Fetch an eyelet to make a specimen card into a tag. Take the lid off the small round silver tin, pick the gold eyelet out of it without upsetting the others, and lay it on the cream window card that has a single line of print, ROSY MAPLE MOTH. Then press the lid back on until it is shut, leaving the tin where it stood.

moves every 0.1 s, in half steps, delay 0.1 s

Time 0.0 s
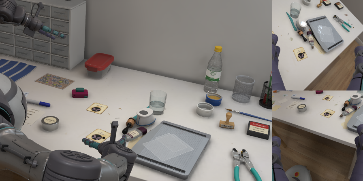C526 R492639459478532592598504522083t500450596i508549597m492549597e482601373 L447604546585546526543469415083t500550596i508451597m492451597e370619548

hold
R492500515t500504500i500496500m500496500 L498508504499502506500t500497500i500503500m500503500
R479500542500500498500t500506502i500495501m500495501 L493524511500504514500t500488504i500509503m500509503
R468502569501498494500t500520504i500484504m500484504 L488540521501504524500t500499500i500501500m500501500e489500493
R460502586501498492500t500501499i500499499m500499499 L485550526500506532500t500494501i500504501m500504501e485494492
R455502596501498492500t500509501i500493501m500493501 L483554528502506534500t500481501i500515502m500515502
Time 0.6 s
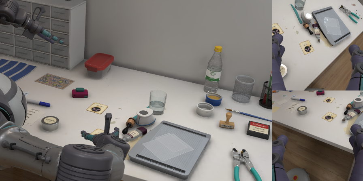C526 R487639470478532592597501522067t500462599i508540599m492540599e487602379 L445611549578557524544475414078t500544598i508455598m492455598e369620548

R453502597501498494500t500522499i500483500m500483500 L483556530502506534500t500499500i500501500m500501500
R453502597501498494500t500494498i500505498m500505498 L483558528500506536500t500508497i500495498m500495498
R453500597501498492500 L483556528500508536500t500513497
R453500597501498492500 L485552526502508534500
R453502597501498494500 L485548525503506530500
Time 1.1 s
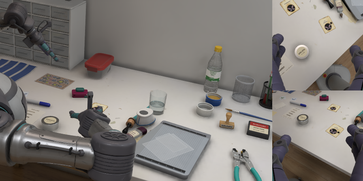C526 R475640497479533592597495524071t500459597i508541598m492541598e497610403 L441627556557580520544491411079t500545597i508456597m492456597e367619547

R458502592501498494500t500497499 L488538519501504524500
R461500580501498494500i500501500m500501500 L490528515500502518500
R469500565501500494500 L495518509501502510500
R476500550500500496500
R485500530 L500500500500500502500
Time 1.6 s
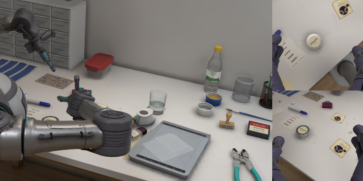C526 R464641519479534592596490526079t500454596i508545597m492545597e496613429 L438635561543588520542500409081t500547596i508454597m492454597e368618548

R495500511
R500500502
hold
hold
R500504498 L500502498
R500512498e500512500 L500512498e500514500
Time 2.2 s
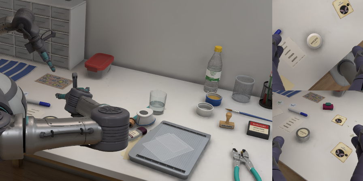C526 R463641522479534592596489526079t500454596i508545597m492545597e495613433 L438635561542588520542500409081t500547596i508454597m492454597e368618548

R500522500e500524500 L498524500e500528500
R500534500e500534500 L498534500e500538500
R500544500e500544500 L500542500e498542500
R500552500e500552500 L500552500e498546498
R500546500e500548500 L500548500e498544498
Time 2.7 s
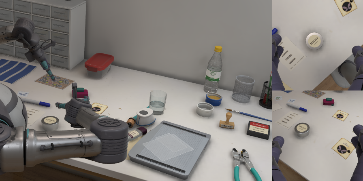C526 R463650522479534592596489526079t500454596i508545597m492545597e495621433 L438644561542588520542500409081t500547596i508454597m492454597e368625548

R498538500e500538500 L500536500e500538500
R500536498e500536500 L500536500e500538500
R500536498e500536500 L500538500e500536500
R500536500e500536500 L500536500e500536500
R500536500e500536500 L500534498e500536500
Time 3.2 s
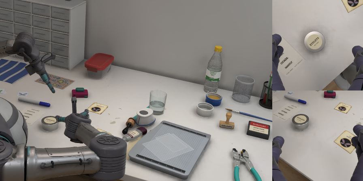C526 R463661522479534592596489526079t500454596i508545597m492545597e495633433 L438656561542588520542500409081t500547596i508454597m492454597e368636548

R500534500e500536500 L500534500e500534500
R500534500e500534500 L500534500e498534500
R500534500e500534500 L500534500e500536500
R498534500e500534500 L500534500e500534500
R500532500e500534500 L500532500e498534500
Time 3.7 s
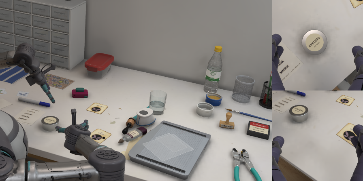C526 R463671522479534592596489526079t500454596i508545597m492545597e495642433 L438665561542588520542500409081t500547596i508454597m492454597e368646548

R500530500e500532500 L500530498e498532502
R500536498e500536500 L500536498e500538500
R500536498e500536500 L500536500e500538500
R500536500e500536500 L500534500e498536500
R500534500e500536500 L500536500e500536500
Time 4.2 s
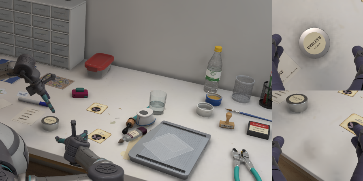C526 R463680522479534592596489526079t500454596i508545597m492545597e495652433 L438675561542588520542500409081t500547596i508454597m492454597e368655548

R500530500e500530500 L500530500e500534502
R500520500e500522500 L500520500e502530502
hold
hold
hold
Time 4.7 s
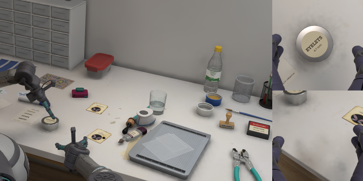C526 R463686522479534592596489526079t500454596i508545597m492545597e495659433 L438680561542588520542500409081t500547596i508454597m492454597e368663548

hold
hold
L500504500498500504500
L500508502495500509500
L500510502494500513500
L502514502492500517500
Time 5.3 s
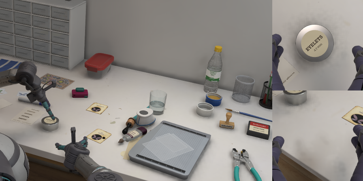C526 R463686522479534592596489526079t500454596i508545597m492545597e495659433 L438681561539590518542500409081t500547596i508454597m492454597e369662548

L502516502489500523500
L502518504489500523500
L500520504492500519500
L500520502494500513500
L500522500
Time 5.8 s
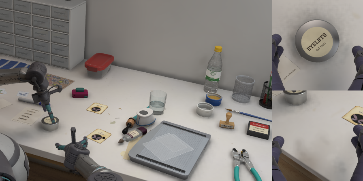C526 R463686522479534592596489526079t500454596i508545597m492545597e495659433 L438686562522597510542500409081t500547596i508454597m492454597e374655551

L500522500
L500520500
L500514500
L500508500
hold
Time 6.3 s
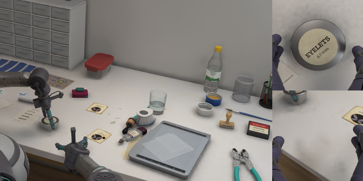C526 R463686522479534592596489526079t500454596i508545597m492545597e495659433 L438691562519598509542500409081t500547596i508454597m492454597e375655551

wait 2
Lt500496500i500503500m500503500
Lt500494500i500505500m500505500
hold
Lt500497500i500504500m500504500
Lt500497500i500504500m500504500
Li500505500m500505500
Lt500497500i500505500m500505500
Lt500497500i500505500m500505500
Lt500497500i500505500m500505500
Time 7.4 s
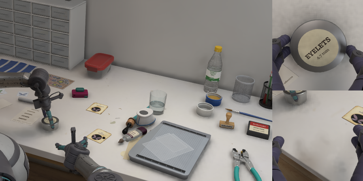C526 R463686522479534592596489526079t500454596i508545597m492545597e495659433 L438692562519598509542500409061t500538596i508465597m492465597e375656551

Lt500497500i500505500m500505500
Lt500501500i500501500m500501500
Lt500487500i500509500m500509500
Lt500472497i500519498m500519498
Lt500463491i500527495m500527495
Lt500465491i500528494
Lt500464489i500530493m500530493
hold
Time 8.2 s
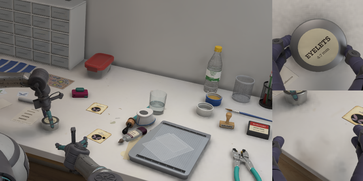C526 R463686522479534592596489526079t500454596i508545597m492545597e495659433 L438692562519598509542500409056t500534596i508467597m492468597e375656551

Li500531493
hold
L500494500
L500488500
L504482496
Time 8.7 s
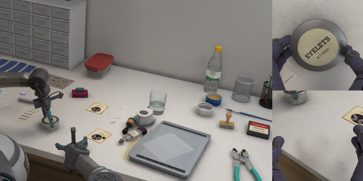C526 R463686522479534592596489526079t500454596i508545597m492545597e495659433 L438691562519598509542500409055t500534596i508467597m492468597e375655551

L509480491
L520484482
L532492469
L543498459
L554500452e555462508
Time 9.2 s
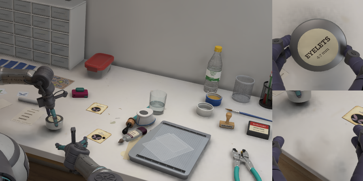C526 R463686522479534592596489526079t500454596i508545597m492545597e495659433 L443687557519598509542500409055t500534596i508467597m492468597e379651552

L556500450e560466507
L552500451e558468502
R497504506 L543500460
R494516517500500498500 L534502470
R492524531 L522508480498500500500
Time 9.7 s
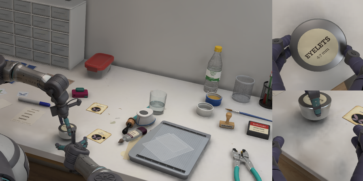C526 R463687523479534592596489526079t500454596i508545597m492545597e494659434 L457688545519598509542501409055t500534596i508467597m492468597e393642553

R489530541 L509514491
R486528549 L502516496
R486518555 L500514500
R488510551 L500508500
R489504541
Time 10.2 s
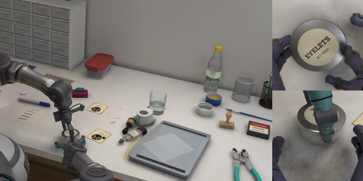C526 R460693535479534592596489526079t500454596i508545597m492545597e489664444 L459691543519598509542500409055t500534596i508467597m492468597e397641553

R492502531
R495500524
R496500516
hold
L500500500
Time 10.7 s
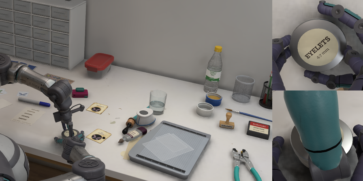C526 R458694542479534592596488526079t500454596i508545597m492545597e483664452 L459691543519598509542500409055t500534596i508467597m492468597e397641553

R500498500
hold
Rt500511500m500488500
Rt500515501m500482501
Rt500515500m500482500
Rt500511499m500480498
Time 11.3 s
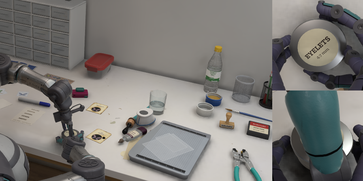C526 R458694542480534592596488526064t500465597i508545597m492535597e483664452 L459691543519598509542500409055t500534596i508467597m492468597e397641553

Rt500507499m500475497
Rt500512497m500474496
Rt500515496m500474496
Rt500520495
Rt500524494
Rt500529492
Rt500532490
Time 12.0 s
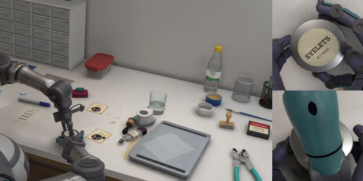C526 R458694542479534592596488526058t500471595i508545597m492535597e483664452 L459691543519598509542500409055t500534596i508468597m492468597e397641553

hold
hold
R502500498 L498498500
R504502498
L498496500
R504504500t500497500 L498494500
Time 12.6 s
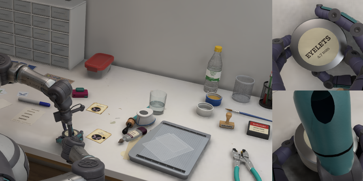C526 R458694542479534592596489526055t500475596i508545597m492538597e483664452 L459691543519598509542500409055t500534596i508468597m492469597e398641553

Rt500496501 L498492500
R502506498t500497501 L498490500
Rt500505500 L500488500
Rt500511500m500477496 L502488500
Rt500506500m500480495 L502492500
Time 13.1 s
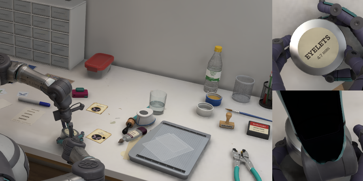C526 R459695542480534592596488525056t500469596i508545597m492526597e483665452 L458690543519598509542500409055t500534596i508468597m492469597e397641553

Rm500481495 L502492500m500527494
R496498500m500482495 L502490500
hold
Rm500488496
R500500500500500500500 L500500500500500500500
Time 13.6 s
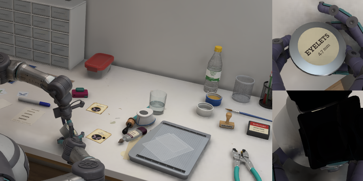C526 R459695542480534592596488525044t500475596i508545597m492514595e483665452 L459687543519598509542500409054t500534596i508468597m492470596e397640553

hold
hold
hold
hold
R501498492t500497500i500493501m500499500
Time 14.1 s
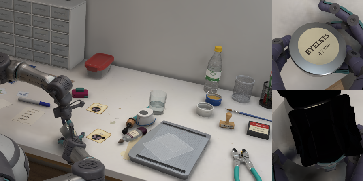C526 R459695542480534592596488525042t500475596i508545597m492511594e483665452 L458687543518598509542500409055t500534596i508468597m492470596e397640553

R506498487t500493500i500487500m500525502
R510498479t500490500i500491500m500533500
R515496474t500489499i500500499m500534497
R522494466t500489500i500507500m500516499 L500498500502500496500
R525490457500498500500t500489500i500510500m500507500 L498498500505502491500
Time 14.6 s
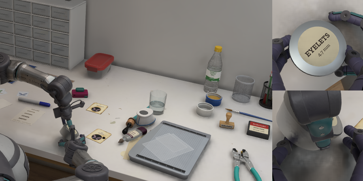C526 R461695538480534592596488525061t500465596i508535597m492540596e486665448 L459688543519598509542500409054t500534596i508468597m492470597e397640553

R523482442t500490500i500509500m500502502 L498500502508504483500
R516474431m500501501 L498502504510506479500
R504470428 L498502504513506473500
R496468431 L497504506513506471500
R494472443 L497504506513506469500
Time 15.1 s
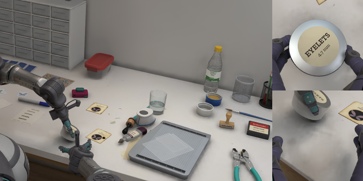C526 R466689522479534592596489526083t500452596i508547597m492547597e495660433 L458688544535592515538501408054t500534596i508468597m492470597e390644554

R495480459 L499504506512508469500
R496488477 L499506506512508469500
L497508506512506469500
R500500500 L497508506512506469500
L499508506511506471500
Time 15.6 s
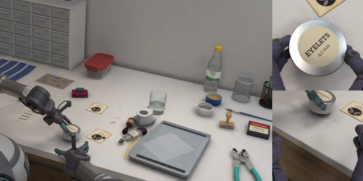C526 R465685513479534592596488526083t500452596i508547597m492547597e497657425 L458689545561576522533501405054t500534596i508468597m492470597e379653553

L500508504511506473500
L500508504509506475500
L500506504506504479500
L500506504506504483500
L500506502506504487500
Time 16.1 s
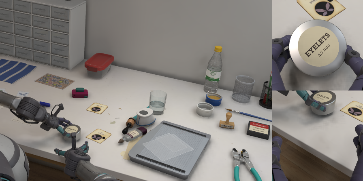C526 R465685513479534592596488526083t500452596i508547597m492547597e497657425 L459691547579557524528501404054t500534596i508468597m492470597e371661550

L500504502503502490500
hold
hold
Lt500472495i500524496m500520497
Lt500490500i500508500m500507500
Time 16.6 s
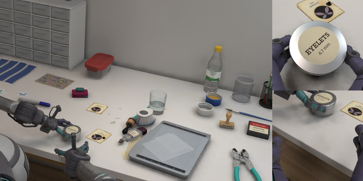C526 R465685513479534592596488526083t500452596i508547597m492547597e497657425 L459692547583550524526502404054t500534596i508468597m492470597e369662548

Lt500501500i500499500m500499500
hold
Li500499500m500499500
Lt500499500
Lt500502500i500497500m500497500
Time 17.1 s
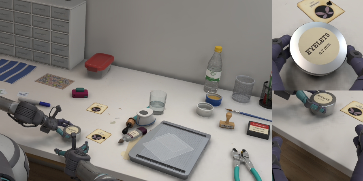C526 R465685513479534592596489526083t500452596i508547597m492547597e497657425 L459692547583550524526502404059t500537596i508465597m492468596e369662548

Lt500506500i500493500m500492500
Lt500509500i500491500m500489500
Li500491500m500490500
Li500495500
Li500499500
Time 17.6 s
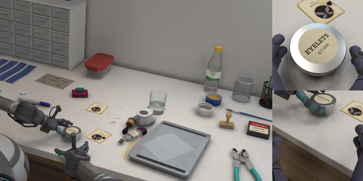C526 R465685513479534592596488526083t500452596i508547597m492547597e497657425 L459692547583550524526502404077t500545596i508456597m492457597e369662548

hold
hold
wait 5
L500498500498500504500
L500496500497498508500
L500494500495498511500
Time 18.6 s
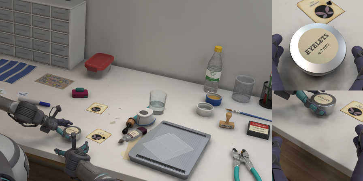C526 R465685513479534592596488526083t500452596i508547597m492547597e497657425 L459692547583551523526501404080t500546596i508455597m492455597e369662549

L500492500494496517500
L502490500491494523500
L502490500489494529500
L502490500487494531500
L504488500486494533500
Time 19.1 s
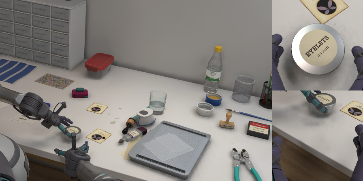C526 R465685513479534592596488526083t500452596i508547597m492547597e497657425 L459690547571567522530500405080t500546596i508455597m492455597e375657551

L504488500488492533500
L504490500488492533500
L504490500486492533500
L504490500486494533500
L502490500486494533500
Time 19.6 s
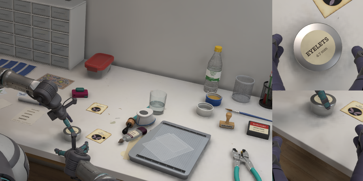C526 R465685513479534592596488526083t500452596i508547597m492547597e497657425 L459688547545588517537499407080t500546596i508455597m492455597e386647554

L502490500488494531500
L504492500491494525500
L504494500492496517500
L502496500495498509500
hold
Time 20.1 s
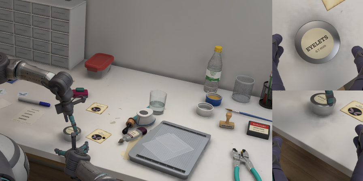C526 R465685513479534592596489526083t500452596i508547597m492547597e497657425 L460686547521597509542500409080t500546596i508455597m492455597e396640553

hold
L498508500
L498518500
L500520500
L500516500
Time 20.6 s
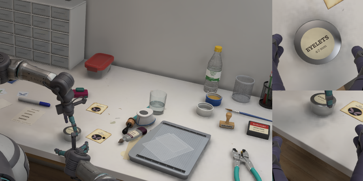C526 R465685513479534592596489526083t500452596i508547597m492547597e497657425 L460687547519598509542500409080t500546596i508455597m492455597e397640553

L500512500
L500508500
L500504500
hold
hold
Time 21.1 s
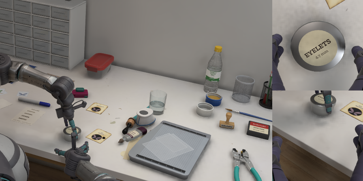C526 R465685513479534592596489526083t500452596i508547597m492547597e497657425 L460690547519598509542500409080t500546596i508455597m492455597e397641553

Lt500496500i500501499m500502500
Lt500493500i500504499m500505500
Li500504500m500505500
Li500505500m500505500
Lt500498500i500506500m500505500
Lt500498500m500505500
Lt500498500i500505500m500505500
Lt500497500i500505500m500505500
Lt500497500i500505500m500505500
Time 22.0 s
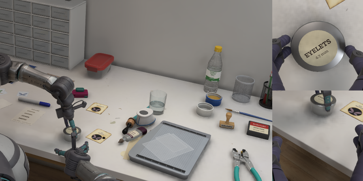C526 R465685513479534592596489526083t500452596i508547597m492547597e497657425 L460690548519598509542500409061t500538596i508465597m492465597e397641553

Lt500501500i500505500m500505500
Lt500498500i500502500m500503500
Lt500490501i500506500m500506500
Lt500482500i500510500m500510500
Lt500481500i500512500m500512500
Lt500481499i500514499m500515499
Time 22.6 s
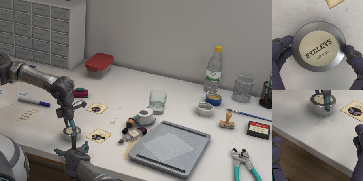C526 R465685513479534592596489526083t500452596i508547597m492547597e497657425 L460690547519598509542500409057t500536596i508468597m492467597e397641553

Li500515499
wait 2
L500498500
L500494500
L500490500
L500488500
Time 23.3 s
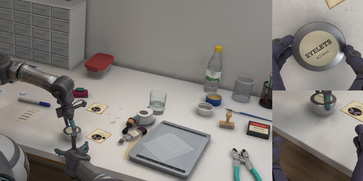C526 R465685513479534592596489526083t500452596i508547597m492547597e497657425 L460690548519598509542500409056t500536596i508469597m492468597e397641553

L498484498
L498484498
L500490500
hold
L500498500
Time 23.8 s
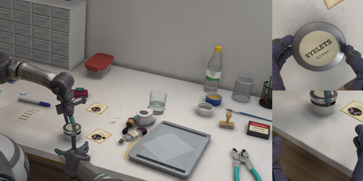C526 R465685513479534592596489526083t500452596i508547597m492547597e497657425 L460687547519598509542500409056t500536596i508469597m492468597e397640553

hold
L498498500
L489496507
L478494514
L468496521
L457500527
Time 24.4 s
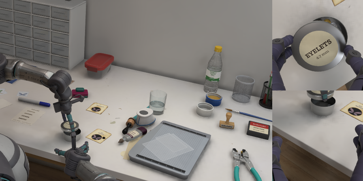C526 R465685513479534592596489526083t500452596i508547597m492547597e497657425 L457686550519598509542500409056t500536596i508469597m492468597e394641553

L444504536
L435506543
L437510539
L448514532500500502500
L468520521497500506500
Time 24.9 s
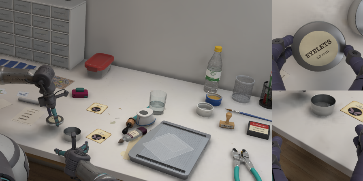C526 R465685513479534592596489526083t500452596i508547597m492547597e497657425 L442688559520598508542499409056t500536596i508469597m492468597e379651553

L485526510497500508500
L494526503497500508500
L498522502
L500516500500500504500
L500510500
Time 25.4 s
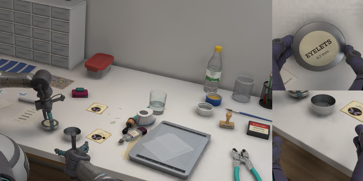C526 R465685513479534592596488526083t500452596i508547597m492547597e497657425 L438694562514599506542500409056t500536596i508469597m492468597e377654552

L502504500
hold
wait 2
Lt500491500i500507500m500508500
Lt500499500i500500501m500500501
Lt500501500i500499500m500499500
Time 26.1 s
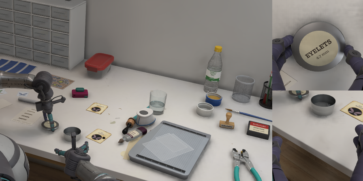C526 R465685513479534592596489526083t500452596i508547597m492547597e497657425 L438695562513599506542500409057t500536596i508468597m492468597e377654552

hold
Lt500501500i500500499m500499500
Lt500501500i500499500m500499500
Lt500504500i500495500m500495500
Lt500505500i500493500m500494500
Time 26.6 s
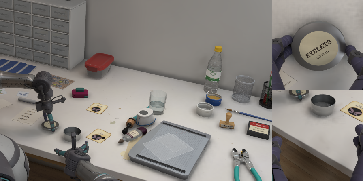C526 R465685513479534592596489526083t500452596i508547597m492547597e497657425 L438695562513599506542500409061t500538596i508466597m492465597e377654552

Lt500503500
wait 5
Lt500499500
hold
hold
L500492500
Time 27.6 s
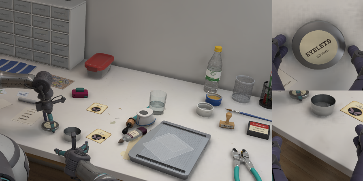C526 R465685513479534592596489526083t500452596i508547597m492547597e497657425 L438695562513599506542500409071t500542596i508460597m492460597e377654552

L498484500
L498482500
L500484498498500500500
L500488498
hold
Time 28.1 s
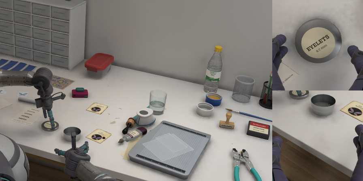C526 R465685513479534592596489526083t500452596i508547597m492547597e497657425 L438691562513599506542499409071t500541596i508460597m492460597e377653552

hold
L500500500
L500496500t500498500i500502500m500501500
L502474500t500495500i500505500m500505500
L504452496t500492500i500509500m500508500
L516452482505500494500t500490500i500511500m500510500
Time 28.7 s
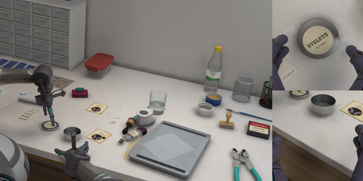C526 R465685513479534592596489526083t500452596i508547597m492547597e497657425 L438687562513599506542499409065t500538596i508463597m492462597e378653552

L530466467508500487500t500491500i500511500m500511500
L539482458508500481500i500511500m500512500
L543494455508500479500t500495500i500512500m500512500
L544500453508500481500t500495500i500512500m500512500
L541500456508500481500t500493500i500505500m500505500
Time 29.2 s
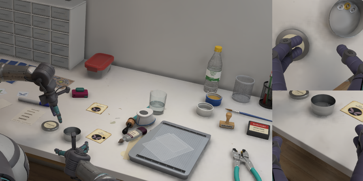C526 R465685513479534592596489526083t500452596i508547597m492547597e497657425 L448681552527595512542500409037t500527596i508479597m492479597e381648553

L534500464508500485500t500492500i500505500m500505500
L525500473505500489500t500491500i500504500m500504500
L514500485t500495500
Lt500494500
Lt500496499i500503499m500504499
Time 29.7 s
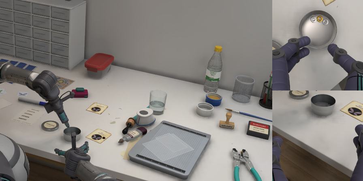C526 R465685513479534592596489526083t500452596i508547597m492547597e497657425 L455681545537591517542500409020t500517596i508487597m492486597e385644553

Lt500491497i500507498m500507498
Lt500499500i500499500m500501500
Lt500495502i500499502m500500502
Lt500484501i500496505m500500504
Lt500470495i500504505m500503505
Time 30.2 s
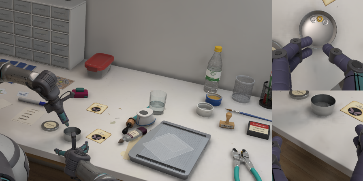C526 R465685513479534592596489526083t500452596i508547597m492547597e497657425 L455681545537591517542500409011t500510597i508488597m492489598e385644553

Lt500467489i500506504m500502505
Li500507502m500505502
Lm500505500
Lt500487490i500507499m500505500
Lt500489492i500507499
L500498500500498500500
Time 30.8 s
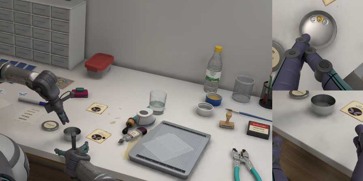C526 R465685513479534592596489526083t500452596i508547597m492547597e497657425 L455681545537591517542500409000t500485594i508486604m492485604e385644553

L506500501496494504500m500508499
L512502499487488507500m500509499e522494502
L518502500481482510500
L522504502479478512500t500490493
L524504503479476512500t500490492m500509499
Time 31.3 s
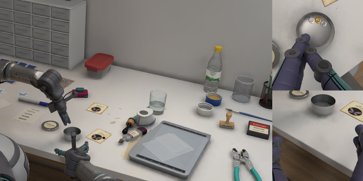C526 R465685513479534592596488526083t500452596i508547597m492547597e497657425 L457682545531594512550494413000t500486594i508486604m492485604e390642553

L524504501479476512500m500508499
L524502501476476513500
L522502502476476513500t500489491
L518504502481478512500
L514506502483482510500t500488490
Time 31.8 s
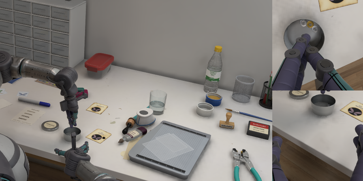C526 R465685513479534592596489526083t500452596i508547597m492547597e497657425 L463683545518598497569485429000t500486594i508486604m492486604e400638552

L512514501487488507500i500506499
L510522501t500489491
L506526501498498500500
L502524500t500489490
L500520500t500489491
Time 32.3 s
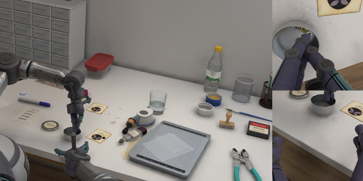C526 R465685513479534592596489526083t500452596i508547597m492547597e497657425 L466687545514598489576482438000t500486594i508486604m492486604e405639552

L500514500t500489490m500507499
L500510500
L500508500
hold
Lt500489491
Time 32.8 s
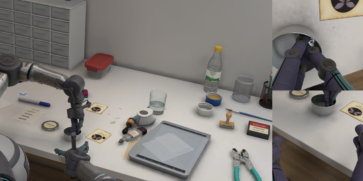C526 R465685513479534592596488526083t500452596i508547597m492547597e497657425 L466691545514598489576482438000t500486594i508486604m492486604e405641553

Li500505500
Lt500490492
hold
Li500504500
Lt500490492
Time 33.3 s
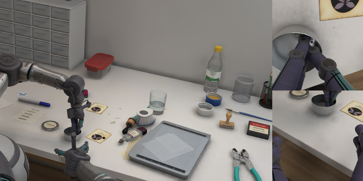C526 R465685513479534592596489526083t500452596i508547597m492547597e497657425 L466691545514598489576482438000t500486594i508487604m492487604e405641553

Lt500490491
hold
Lt500490492m500505499
Lt500489490
Lt500488490
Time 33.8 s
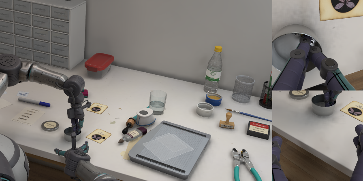C526 R465685513479534592596488526083t500452596i508547597m492547597e497657425 L466691545514598489576482438000t500487594i508487604m492487604e405641553

hold
hold
Li500503500
hold
hold
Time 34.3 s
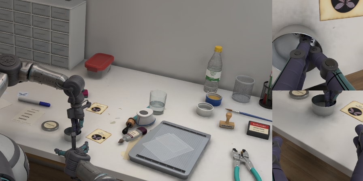C526 R465685513479534592596488526083t500452596i508547597m492547597e497657425 L466691545514598489576482438000t500487594i508487604m492487604e405641553

Lt500489491
hold
hold
hold
Li500502500m500504499
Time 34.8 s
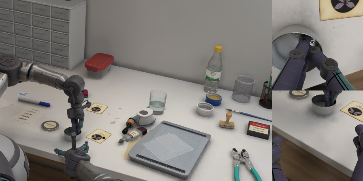C526 R465685513479534592596488526083t500452596i508547597m492547597e497657425 L466691545514598489576482438000t500487594i508487604m492487604e405641553

Lm500504499
Lt500489492m500504499
Lm500504499
Lm500504498
Lt500491493m500504498
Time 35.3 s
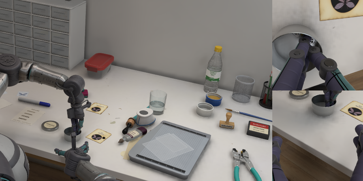C526 R465685513479534592596488526083t500452596i508547597m492547597e497657425 L466691545514598489576482438000t500487594i508487604m492487604e405641553

Lt500490492m500504498
L498502500t500491493m500504498
L494502497t500489492m500504498
L490502497t500490492m500504498
L490502497t500488491m500504498
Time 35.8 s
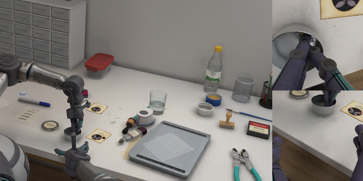C526 R465685513479534592596488526083t500452596i508547597m492547597e497657425 L466691545514598489576482438000t500487594i508487604m492487604e405641553

L490502497t500489492m500504498
L490502497t500491493m500504497
L490502497t500492494
L490502497m500504497
L490502497t500490492i500502500m500501499
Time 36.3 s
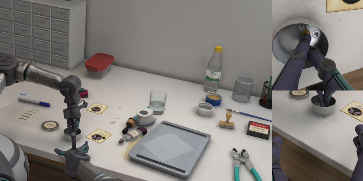C526 R465685513479534592596488526083t500452596i508547597m492547597e497657425 L463691544514598489576482438000t500486594i508487604m492489602e402641553

L490502497t500491493
L490502497t500491493
L490502497t500492494
L492502497t500491493i500502500
Lt500492494
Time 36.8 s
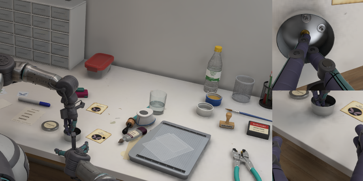C526 R465685513479534592596488526083t500452596i508547597m492547597e497657425 L461691544514598489576482438000t500485593i508486604m492487602e400641553

hold
L500502500
hold
L500498500
L500494500
L500488500t500493495
L498482500t500492494m500502500
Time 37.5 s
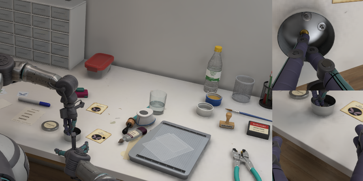C526 R465685513479534592596489526083t500452596i508547597m492547597e497657425 L461690544514598489576482438000t500485593i508485604m492487602e400641553

L496474498t500493495
L494468497i500503500
L492466495m500502500
L492466495
L494474497t500494496
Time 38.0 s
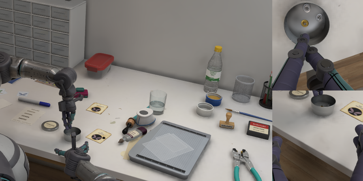C526 R465685513479534592596488526083t500452596i508547597m492547597e497657425 L459683543514598489576482438000t500485593i508485604m492487603e398639553

hold
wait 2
Lt500499500i500499500m500498501
Lt500518508i500488500m500486501
Lt500539509i500472496m500472497
Lt500556503i500470494m500466493
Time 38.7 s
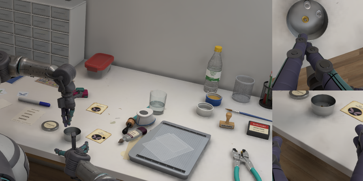C526 R465685513479534592596489526083t500452596i508547597m492547597e497657425 L459680543514598489576482438003t500493598i508479604m492479604e397638553

Lt500548497i500473492
Lt500532494i500485495m500485495
Li500491496
Lt500508496
Lt500504498i500499500m500501500
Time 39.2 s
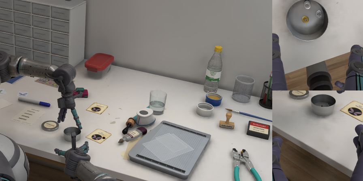C526 R465685513479534592596489526083t500452596i508547597m492547597e497657425 L459680543514598489576482438083t500547598i508450598m492449597e397638553

L498498500502510498500t500499499i500504500m500505500
L496500504507522493500t500494500i500508500m500508500
L495500506509530489500t500490500i500510499m500510499
L495500506511534489500t500490500i500509499m500509499
L493500505511534489500t500492499i500509499m500509499
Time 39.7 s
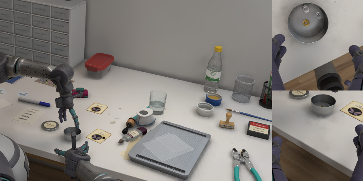C526 R465685513479534592596489526083t500452596i508547597m492547597e497657425 L458680544518598491563482425071t500542597i508460597m492460597e396639553

L493500507509532489500t500494500i500509500m500510500
L495500508509534489500t500494499i500511500m500511500
L495500506509534489500t500494499i500511500m500512500
L493500505509534489500t500493500i500511500m500512500
L493500507511532489500t500493500i500511500m500512500
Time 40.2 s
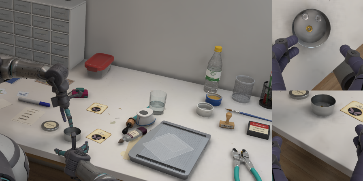C526 R465685513479534592596489526083t500452596i508547597m492547597e497657425 L457681545526596493535484408045t500531596i508474597m492475597e391642553

L495500506511532487500t500492500i500511500m500510500
L495500506509534489500t500492500i500505500m500505500
L493500507509534489500t500492500i500505500m500504500
L493500507509534489500
L495500506509532489500t500494500
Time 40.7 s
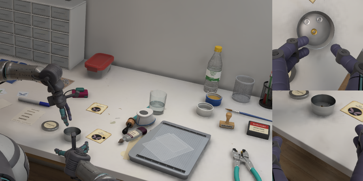C526 R465685513479534592596489526083t500452596i508547597m492547597e497657425 L455681547534594493503492400023t500520596i508485597m492486597e386646553

L495502506509530489500
L495502506509526491500t500494499i500504499m500504499
L496500504507520495500t500498500i500500499m500500499
L498500502502512496500t500499500m500499500
Li500498500
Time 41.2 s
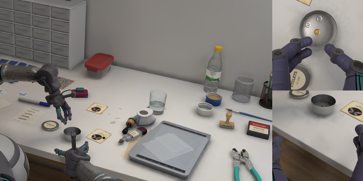C526 R465685513479534592596489526083t500452596i508547597m492547597e497657425 L454681549540591491478499402014t500514596i508488596m492488596e382649553

hold
hold
Lt500496500i500505501m500503500
hold
Lt500497500i500506500
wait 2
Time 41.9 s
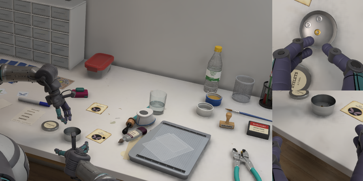C526 R465685513479534592596489526083t500452596i508547597m492547597e497657425 L454681549540591490478499403009t500511596i508491597m492489597e382649553

hold
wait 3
L502502498503500506500
L506504497505500513500
L512508497506500521500
L515510496507500525500
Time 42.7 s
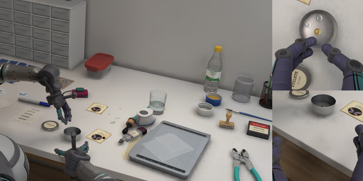C526 R465685513479534592596488526083t500452596i508547597m492547597e497657425 L455682548536593492478500403008t500510596i508493597m492490597e384647553

L517512496507500527500
L517512496507500529500
L515512496507500529500
L513514495507500529500
L510520497506500521500
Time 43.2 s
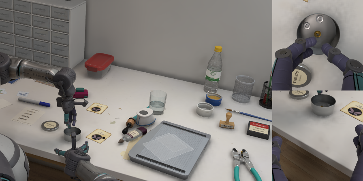C526 R465685513479534592596489526083t500452596i508547597m492547597e497657425 L459685547511599498477501403008t500510596i508493597m492490597e399640553

L510526497505500513500
L506526499503500506500
L502524498
L498522500
L498516500
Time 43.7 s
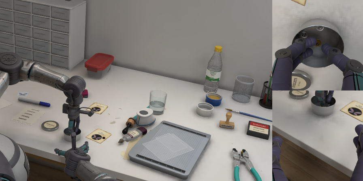C526 R465685513479534592596489526083t500452596i508547597m492547597e497657425 L461691547499600502477502403008t500510596i508493597m492490597e407639552

L500512500
L500510500t500501500
L500508500t500503501m500498501
L500508500t500506501m500496502
Lt500509502m500494502
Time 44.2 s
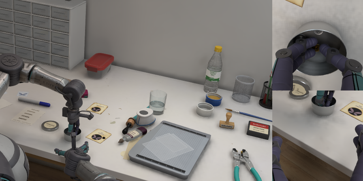C526 R465685513479534592596488526083t500452596i508547597m492547597e497657425 L461694547499600502477502403003t500508595i508494596m492493596e407640552

Lt500510502i500498501m500492502
Lt500512503
hold
Lt500500501i500501500m500500501
Lt500496500i500504500m500503500
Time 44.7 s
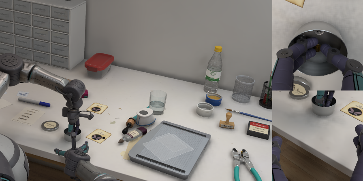C526 R465685513479534592596488526083t500452596i508547597m492547597e497657425 L461694547500600502477502403003t500509596i508495597m492494596e407640552

Lm500504500
Lt500496500m500503501
Lt500499499i500501499m500499500
Lt500495497i500503498m500503499
hold
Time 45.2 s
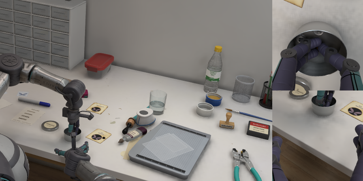C526 R465685513479534592596488526083t500452596i508547597m492547597e497657425 L461694547499600502477502403000t500506596i508499596m492496596e407640552

Lt500494498i500503499
Lt500493497i500503498m500504498
hold
Lt500492496i500504498m500505498
Lt500495498i500502500m500503500
L500502502
L500500502
L500496500
L498490500
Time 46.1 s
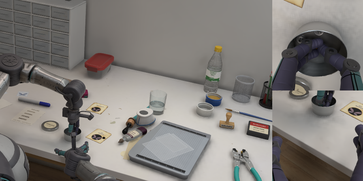C526 R465685513479534592596489526083t500452596i508547597m492547597e497657425 L461694547499600502477502403000t500506595i508500596m492497595e407640552

L498484500t500495498m500503499
L500480500t500494498i500504498m500504499
L500474500t500494497i500505497m500504498
L500466500t500492496i500506497m500505497
L500462500t500492496i500507497m500506497
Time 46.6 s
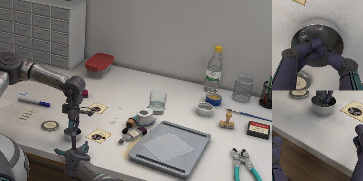C526 R465685513479534592596489526083t500452596i508547597m492547597e497657425 L461690547499600502477502403000t500503595i508500596m492499596e406638552

L500462498
L500476498
Lt500496498i500504498m500503499
Lt500499500i500501499m500500501
hold
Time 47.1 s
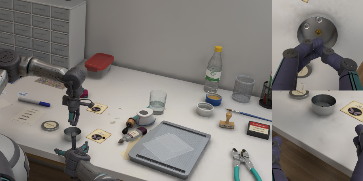C526 R465685513479534592596489526083t500452596i508547597m492547597e497657425 L461683547499600502477502403000t500503595i508500596m492499596e406636551

Lt500506501i500496500m500496500
Li500496501
Lt500506501i500496501
Lm500495501
Lm500495501
hold
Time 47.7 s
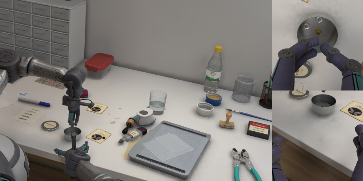C526 R465685513479534592596489526083t500452596i508547597m492547597e497657425 L461683547499600502477502403003t500509596i508496597m492495596e406636551

hold
hold
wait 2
L500500500500492500500
L500504500500484500500
L500506500500476500500
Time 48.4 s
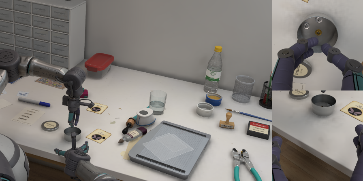C526 R465685513479534592596489526083t500452596i508547597m492547597e497657425 L461683547499600502480502402006t500510596i508495597m492491597e406636551

L500508500500472500500
L502510500500468500500
L502510500500464500500
L500510500500464500500
L500510500500466500500
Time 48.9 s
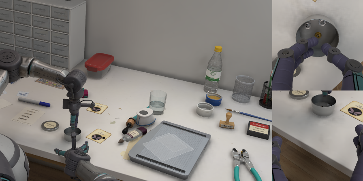C526 R465685513479534592596489526083t500452596i508547597m492547597e497657425 L461685547499600502507502400006t500510596i508495597m492491597e407636551

L500512500500470500500
L500514500500476500500
L500520500
L500524500500496500500e502514504
L500524500e502514504
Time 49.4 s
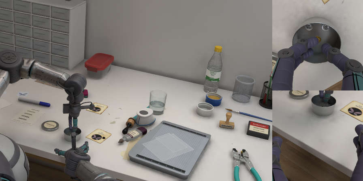C526 R465685513479534592596488526083t500452596i508547597m492547597e497657425 L461689547498600501530502405006t500510596i508495597m492491597e407637551

L500520500e502514504
L500514500e502508502
L500510500
L500508500t500502500m500498500
L500508500t500505500m500495501
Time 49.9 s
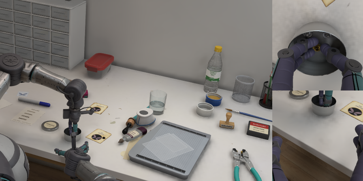C526 R465685513479534592596488526083t500452596i508547597m492547597e497657425 L461694547498600501531502405003t500508596i508495597m492493596e408640552

Lt500507501i500499500
Lt500508501i500498500m500493502
Lt500510502i500496500m500492502
Lt500512504i500495501
Lt500502502i500500501m500499501
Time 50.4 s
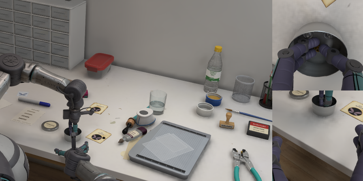C526 R465685513479534592596488526083t500452596i508547597m492547597e497657425 L461694547498600501531502405001t500507594i508497596m492494596e408640552

Lt500498501i500502501m500502501
Lt500497501m500503501
Lt500497501m500504501
Lt500499499m500501499
Lt500495497i500504498m500505497
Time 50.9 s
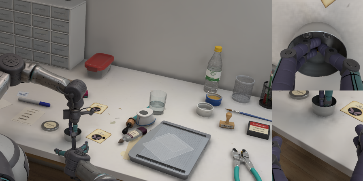C526 R465685513479534592596488526083t500452596i508547597m492547597e497657425 L461694547498600501531502405000t500506596i508498597m492495597e408640552

Lt500491495i500507496m500508496
hold
L498502500
hold
L500498500
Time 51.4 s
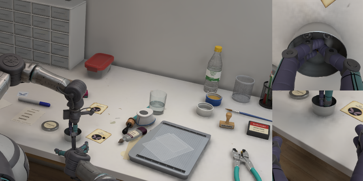C526 R465685513479534592596488526083t500452596i508547597m492547597e497657425 L461694547498600501531502405000t500505595i508501595m492495596e408640552

L500496500
L500494500m500508496
L498492500
L500492500
L500492500
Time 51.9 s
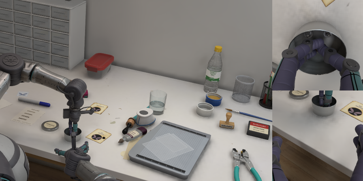C526 R465685513479534592596488526083t500452596i508547597m492547597e497657425 L461693547498600501531502405000t500505595i508501595m492494597e408639552

L500494500
hold
L500498500
hold
L500498500
L500490500
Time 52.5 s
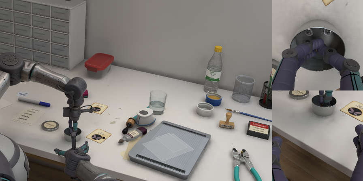C526 R465685513479534592596489526083t500452596i508547597m492547597e497657425 L461692547498600501531502405000t500505595i508501595m492494597e408639552

L500480500
L500470500
L500464504
L506460521
L511462544
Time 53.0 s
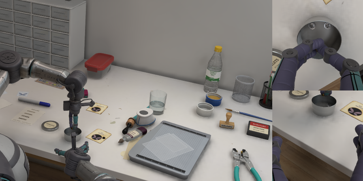C526 R465685513479534592596489526083t500452596i508547597m492547597e497657425 L461685548498600501531502405000t500505595i508501595m492494597e407637551

L517472568
L521484583500500498500
L519494583503494494500
L518502574508488487500
L515506566512480481500
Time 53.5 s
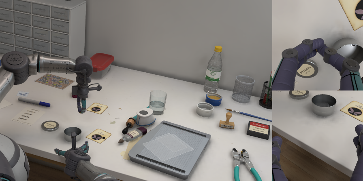C526 R465685513479534592596489526083t500452596i508547597m492547597e497657425 L466680567501600502534502406000t500505595i508501595m492494597e412637550

L513508560514476479500
L514510558517476478500
L514512558517476476500
L513512560515476475500
L513512560515476475500
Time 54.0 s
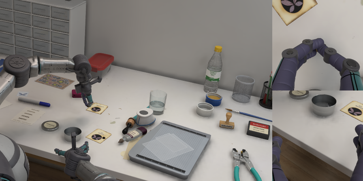C526 R465685513479534592596489526083t500452596i508547597m492547597e497657425 L471683584520596518554505416000t500505595i508501595m492494597e413640551

L514512558515476475500
L512510556515476477500
L511508547512478481500
L510508537510484485500
L509506529507488489500
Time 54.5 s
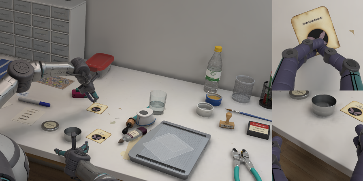C526 R465685513479534592596489526083t500452596i508547597m492547597e497657425 L474686599533588535571501430000t500505595i508501595m492494597e415645551

L506504521505490491500
L503502510
hold
L500498500502500500500
hold
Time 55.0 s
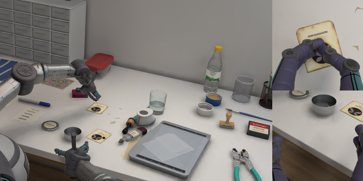C526 R465685513479534592596489526083t500452596i508547597m492547597e497657425 L476687603535585540575500434000t500505595i508501595m492494597e418647551

hold
L506506505500500498500
L511514509502500498500
L515518514502500498500
L513518513502500496500
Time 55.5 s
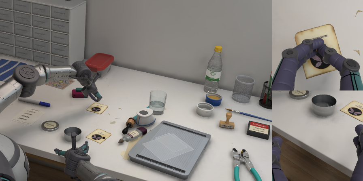C526 R465685513479534592596489526083t500452596i508547597m492547597e497657425 L477689604536584541575500434000t500505595i508501595m492494597e419648550

L509516509
L506514505
L504512502502500500500
L500508502
L500506500
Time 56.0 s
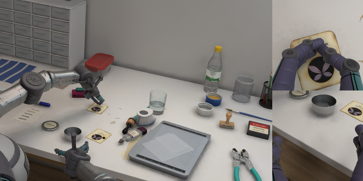C526 R465685513479534592596489526083t500452596i508547597m492547597e497657425 L479693606537583542575500434000t500505595i508501595m492494597e425653548

L500504500
hold
L500500498
hold
hold
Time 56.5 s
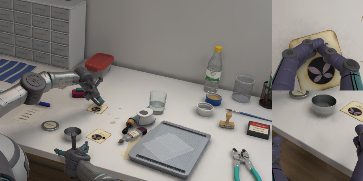C526 R465685513479534592596489526083t500452596i508547597m492547597e497657425 L479693606537583542575500434000t500505595i508501595m492494597e425654548

Li500503498
Lt500496497i500499499m500505497
Lt500503500i500492501m500498499
Lt500508501i500487502m500493500
Lt500509502i500488502m500492501
Lm500494501
hold
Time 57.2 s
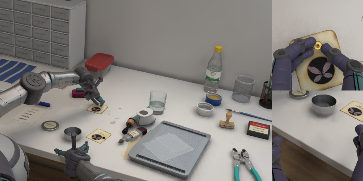C526 R465685513479534592596489526083t500452596i508547597m492547597e497657425 L479693606537583542575500434010t500511596i508491596m492489597e425653548

Lt500501500
hold
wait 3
L498486498t500503500i500497500m500497500
L494472495t500507500i500493500m500494500
L491460491t500510500i500490500m500491500
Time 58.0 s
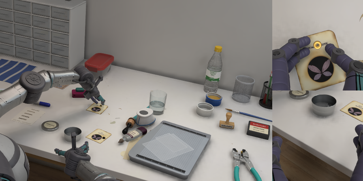C526 R465685513479534592596489526083t500452596i508547597m492547597e497657425 L479692606537583542575500434019t500515596i508486597m492486597e424653548

L486454484500502500500t500511500i500489500m500489500
L466460464496508504500t500511500i500489500m500488500
L446474444491516509500t500511500i500488500m500488500
L434488428489522511500t500512500i500488500m500488500
L430496422489522511500t500512500i500488500m500488500
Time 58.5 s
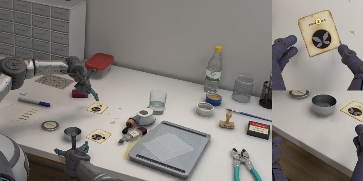C526 R465685513479534592596489526083t500452596i508547597m492547597e497657425 L470682597537586536570500428051t500531596i508469597m492470597e409643552

L429500420491522511500t500511499i500489499m500489499
L428502420491524511500
L428504420493524511500i500496500
L430506422493522511500t500501500m500498500
L438504429495520509500
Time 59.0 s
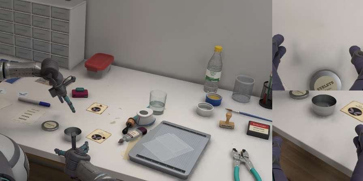C526 R465685513479534592596489526083t500452596i508547597m492547597e497657425 L450683575534592522553500415075t500544596i508457597m492457597e383647553

L445502437495516508500
L455502451495512506500
L468502464498510504500
L482502482
L495500493
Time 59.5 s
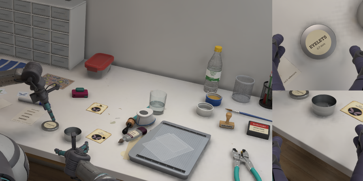C526 R465685513479534592596488526083t500452596i508547597m492547597e497657425 L438684562532594515542500409076t500544596i508457597m492457597e372659550

hold
hold
L502504502497500506500
L502508502494500513500
L502510500490500517500
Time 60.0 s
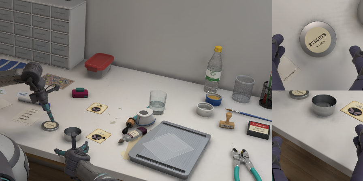C526 R465685513479534592596488526083t500452596i508547597m492547597e497657425 L437684562528595513542500409076t500544596i508457597m492457597e372659550

L502514500490500521500
L504518500487500527500
L506518501487500529500
L504518500489500525500
L502518500492500517500
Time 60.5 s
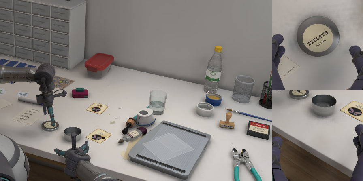C526 R465685513479534592596489526083t500452596i508547597m492547597e497657425 L438689562506600503542500409076t500544596i508457597m492457597e380651553

L500520500495500509500
L500524500
L500524500
L500518500
hold
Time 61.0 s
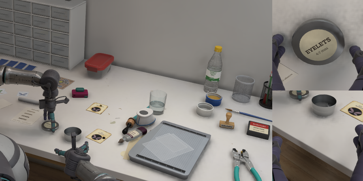C526 R465685513479534592596489526083t500452596i508547597m492547597e497657425 L438695562500600500542500409076t500544596i508457597m492457597e383649553

L500502500
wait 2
Lt500496500i500503500m500504500
Lt500494500i500504500m500505500
Li500504500m500505500
Li500505500m500505500
Lt500498500i500505500m500505500
Li500505500m500506500
Lt500498500i500505500m500506500
Lt500498500i500506500m500506500
Lt500497500i500506500m500506500
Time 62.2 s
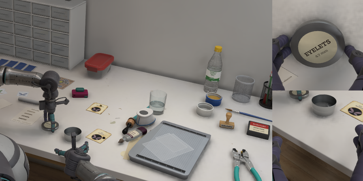C526 R465685513479534592596489526083t500452596i508547597m492547597e497657425 L438695562500600500542500409062t500537596i508463596m492465596e383649553

Lt500502500i500506500m500501500
Li500506500
Li500506500
Lt500499501i500502501m500502501
Lt500492501i500504501m500506501
Lt500486500i500508500m500510500
Lt500483499i500512499m500512499
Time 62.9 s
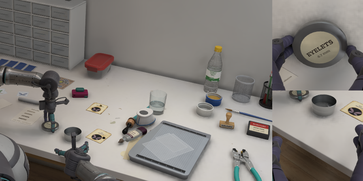C526 R465685513479534592596488526083t500452596i508547597m492547597e497657425 L438695562500600500542500409059t500537596i508468597m492467597e383649553

Lt500485499i500513499
Lm500513499
hold
Li500513499
hold
L500498500
L500492500
L500484500
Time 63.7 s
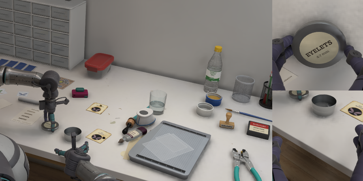C526 R465685513479534592596489526083t500452596i508547597m492547597e497657425 L438695562500600500542500409057t500536596i508469596m492468596e383649553

L500478498
L502472496
L509466495
L522470486
L537480476
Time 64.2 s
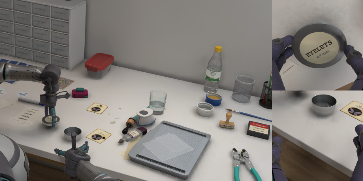C526 R465685513479534592596488526083t500452596i508547597m492547597e497657425 L440688561500600500542500409057t500536596i508469596m492468596e384647553

L541490472
L537496476
L524498485
L511498493
hold
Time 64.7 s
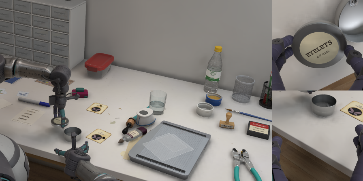C526 R465685513479534592596489526083t500452596i508547597m492547597e497657425 L448686555500600500542500409057t500536596i508469596m492468596e393641553

hold
L513498487503500494500
L529498475505500489500
L538498470506500485500
L538498470506500485500
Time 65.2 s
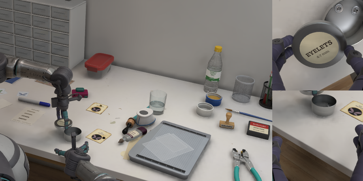C526 R465685513479534592596489526083t500452596i508547597m492547597e497657425 L453686552505600502542500409057t500536596i508469596m492468596e394640553

L531498475508500487500
L522502482505500491500
L511508489
L504512496
L502512500
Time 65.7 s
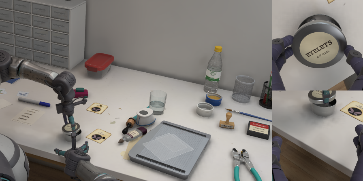C526 R465685513479534592596489526083t500452596i508547597m492547597e497657425 L459687547514599506542500409057t500536596i508469596m492468596e398638552

L500508500
L502504500
L504502502
L506500503
L508500503
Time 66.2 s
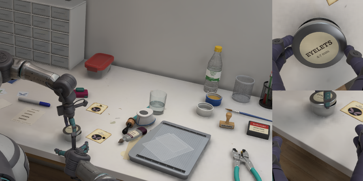C526 R465685513479534592596489526083t500452596i508547597m492547597e497657425 L460689547514599506542500409057t500536596i508469596m492468596e399638552

L506500503498500504500
L502502502495500509500
L502504500494500513500
L502504500494500513500
L502504500495500511500
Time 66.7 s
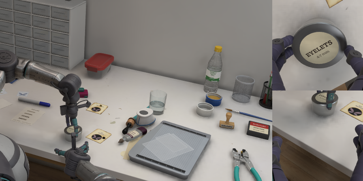C526 R465685513479534592596489526083t500452596i508547597m492547597e497657425 L461689548507600503542500409057t500536596i508469596m492468596e403638552

L500504500495500511500
L500504500
L500504500
hold
hold
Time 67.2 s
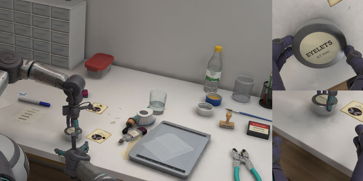C526 R465685513479534592596489526083t500452596i508547597m492547597e497657425 L461691548500600500542500409057t500536596i508469596m492468596e406637551

Lt500489500i500509500m500509500
Lt500496500i500503500m500503500
Lt500501500i500499500m500499500
hold
Li500499500m500499500
Lt500501500i500499500m500499500
Lt500503500i500497500m500497500
Lt500506500i500493500m500493500
Lt500503500m500494500
Lt500500501
Lt500498500
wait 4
L500496500
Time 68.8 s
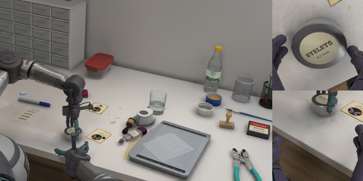C526 R465685513479534592596489526083t500452596i508547597m492547597e497657425 L461691548500600500542500409070t500541596i508460596m492460596e406637551

L500492500
L498486500
L498482500
L500486500
L500490500
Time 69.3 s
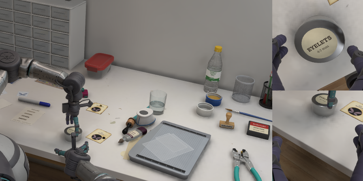C526 R465685513479534592596488526083t500452596i508547597m492547597e497657425 L461688548500600500542500409070t500541596i508460596m492460596e406637551

L500494500
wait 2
Lt500498500i500503500m500503500
Lt500494500i500506500m500506500
Lt500491500i500509500m500509500
Lt500490500i500511500m500511500
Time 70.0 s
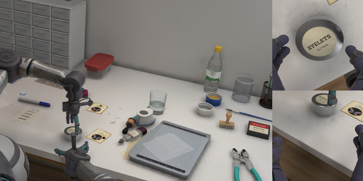C526 R465685513479534592596489526083t500452596i508547597m492547597e497657425 L461687548500600500542500409062t500537596i508464596m492464596e406636551

Lt500492500i500506500m500506500
Lt500494500i500506500m500506500
Lt500501500i500501500m500501500
Lt500495500i500510499m500510499
Lt500503500i500501500m500502500
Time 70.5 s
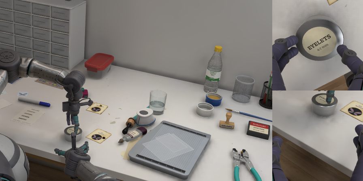C526 R465685513479534592596489526083t500452596i508547597m492547597e497657425 L461687548500600500542500409045t500529596i508473596m492473596e406636551

Lt500499500i500501500
Lt500497500i500500501m500500501
Lt500497500i500499500m500499500
hold
Li500499500m500499500
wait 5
L500502498
L500504496
L500504498
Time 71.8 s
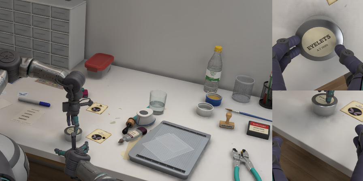C526 R465685513479534592596489526083t500452596i508547597m492547597e497657425 L461687547500600500542500409040t500526596i508475597m492475597e406636551

hold
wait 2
L500500500
L500504500
L500506498
L500506498
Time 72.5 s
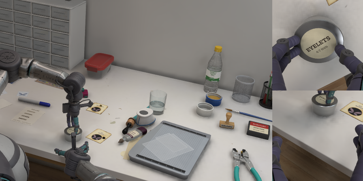C526 R465685513479534592596489526083t500452596i508547597m492547597e497657425 L461688547500600500542500409040t500526596i508475597m492475597e406636551

L500508500
L500510500
L500512500
L500516500m500501501
L500518500i500501501
L500518500
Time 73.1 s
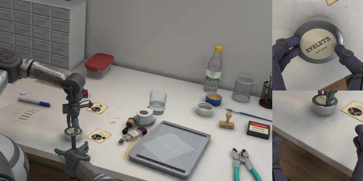C526 R465685513479534592596488526083t500452596i508547597m492547597e497657425 L461689547501600500542500409040t500525596i508474596m492474596e406637551

L498522500t500501501
L498524502498500502500i500502501
L498528502m500502501
L502500502500500500500
L500500502
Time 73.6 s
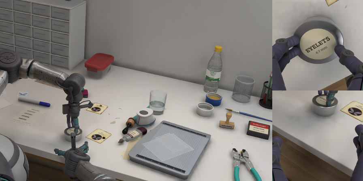C526 R464685513479534592596488526083t500452596i508547597m492547597e497657425 L461689547501600500542500409040t500526596i508474596m492474596e406637551

L500504500498500500500m500501501
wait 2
R500500500
L498504498
L498500498
L498498500
L498494500
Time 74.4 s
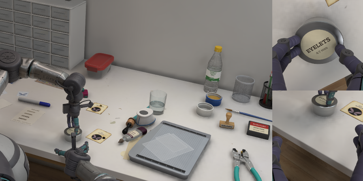C526 R465685513479534592596489526083t500452596i508547597m492547597e497657425 L461688547500600500542500409040t500526596i508475597m492475597e406636551

L500492500i500500499
L500494500m500499499
Li500499500
hold
hold
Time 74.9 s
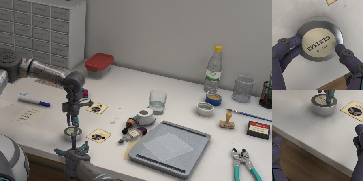C526 R465685513479534592596489526083t500452596i508547597m492547597e497657425 L461687547501600500542499409040t500526596i508475597m492475596e406636551

Lt500502499i500497500m500497500
Lt500506500i500494500m500494501
Lt500509500i500491500m500491500
Lt500511500i500489500m500489500
Lt500511500i500488500m500489500
Lm500492500
hold
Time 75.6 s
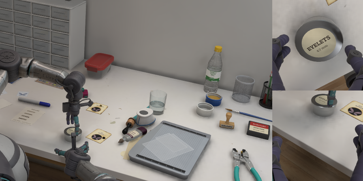C526 R465685513479534592596489526083t500452596i508547597m492547597e497657425 L461687547501600500542499409068t500540596i508461597m492461597e406636551

hold
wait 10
L500500498
L500504498500500502500
L498510498
L498512498
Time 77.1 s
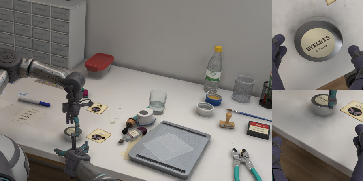C526 R465685513479534592596488526083t500452596i508547597m492547597e497657425 L461688547500600500542500409073t500542596i508458597m492459597e406636551

L500512498
L500510500
L498506500
hold
hold
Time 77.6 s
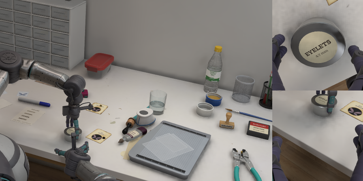C526 R465685513479534592596489526083t500452596i508547597m492547597e497657425 L461691547500600500542500409073t500542596i508458597m492459597e406637551

Lt500499500
Lt500496500i500503500m500504500
Lt500495500i500504500
Lm500504500
Li500504500m500504500
Lt500498500i500504500m500504500
Li500504500m500504500
Lt500498500i500504500m500504500
Li500504500m500499500
Lt500502500i500504500m500499500
Lt500497500i500501500m500503500
Lt500487500i500508500m500510500
Lt500478498i500514499m500516499
Lt500476497i500517498m500518498
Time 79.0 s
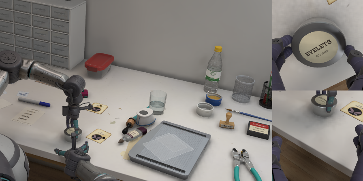C526 R465685513479534592596489526083t500452596i508547597m492547597e497657425 L461691547500600500542500409058t500536596i508467597m492466597e406637551

Li500519498m500520498
Lt500476496
hold
hold
L500494500
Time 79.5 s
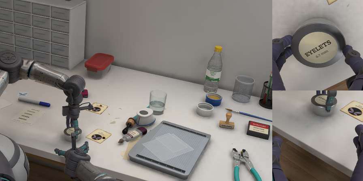C526 R465685513479534592596489526083t500452596i508547597m492547597e497657425 L461691547500600500542500409056t500534596i508468597m492467597e406637551

L500486500
L496482502
L489482505502498500500
L478488514500494500500
L465494522500492500500
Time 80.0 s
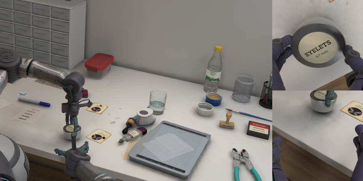C526 R465685513479534592596489526083t500452596i508547597m492547597e497657425 L460687547500600500542500409056t500535596i508468597m492467597e405636551

L454498531500490500500
L446498534500488500500
L444500536500488500500
L446500534500488500500
L452500529500490500500
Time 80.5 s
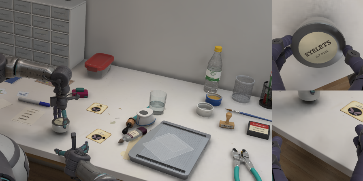C526 R465685513479534592596489526083t500452596i508547597m492547597e497657425 L447687556500600500551500414056t500535596i508468597m492467597e392641553

L461500524500492500500
L474506517500494502500
L485512510502496502500
L493514505
L498512502
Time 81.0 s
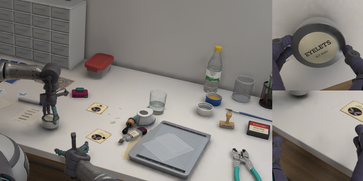C526 R465685513479534592596489526083t500452596i508547597m492547597e497657425 L438688562499600500557500418056t500535596i508468597m492467597e384646553

L500510500
L500506498
L500502498
L500500500
hold
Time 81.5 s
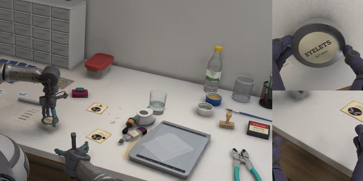C526 R465685513479534592596489526083t500452596i508547597m492547597e497657425 L438691562499600500557501418056t500535596i508468597m492467597e384647553

L500500500
Lt500482498i500514499m500515499
Lt500494500i500505500m500505500
Lt500501500i500499500m500499500
hold
Li500499500m500499500
Lt500501500i500499500m500499500
Lt500502500i500497500m500497500
Lt500506500i500494500m500494500
Lt500508500i500491500m500491500
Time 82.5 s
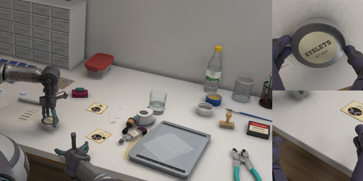C526 R465685513479534592596489526083t500452596i508547597m492547597e497657425 L438691562499600500557501418062t500538596i508465597m492464597e384647553

Lt500507500i500492500m500492500
hold
Lt500501500
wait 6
L500498500
L500486500
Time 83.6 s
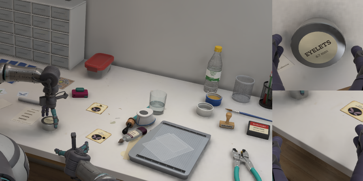C526 R465685513479534592596489526083t500452596i508547597m492547597e497657425 L438691562499600500557501418080t500546596i508455597m492455597e384647553

L500474500
L498460498
L494452497500500498500
L489448495505504491500
L481450490510506481500
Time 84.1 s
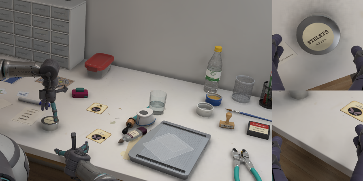C526 R465685513479534592596489526083t500452596i508547597m492547597e497657425 L438683562500600500557501418080t500546596i508455597m492455597e383645553

L475456487513510475500
L471460487515512474500
L469462487517512474500
L470462485517510474500e469546488
L473468487515510475500e471538487
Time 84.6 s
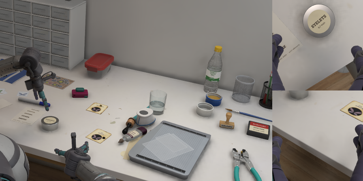C526 R465685513479534592596489526083t500452596i508547597m492547597e497657425 L431671559522597512549499413080t500546596i508455597m492455597e373656551

L475472489513508477500e474528485
L481476492510506483500
L487484492507506489500
L492492495503504492500
hold
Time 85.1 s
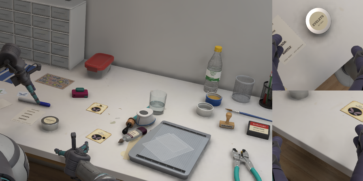C526 R465685513479534592596489526083t500452596i508547597m492547597e497657425 L426664556541589520543500410080t500546596i508455597m492455597e368663547

L500500500500500500500
hold
hold
hold
hold
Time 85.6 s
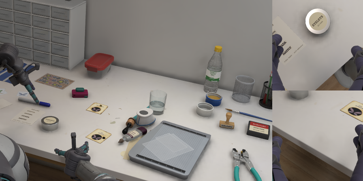C526 R465685513479534592596488526083t500452596i508547597m492547597e497657425 L426663556542588520542500409080t500546596i508455597m492455597e367664547

hold
hold
hold
hold
hold
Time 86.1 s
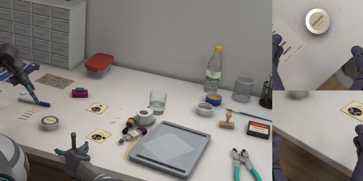C526 R465685513479534592596488526083t500452596i508547597m492547597e497657425 L426663556542588520542500409080t500546596i508455597m492455597e367664547

done
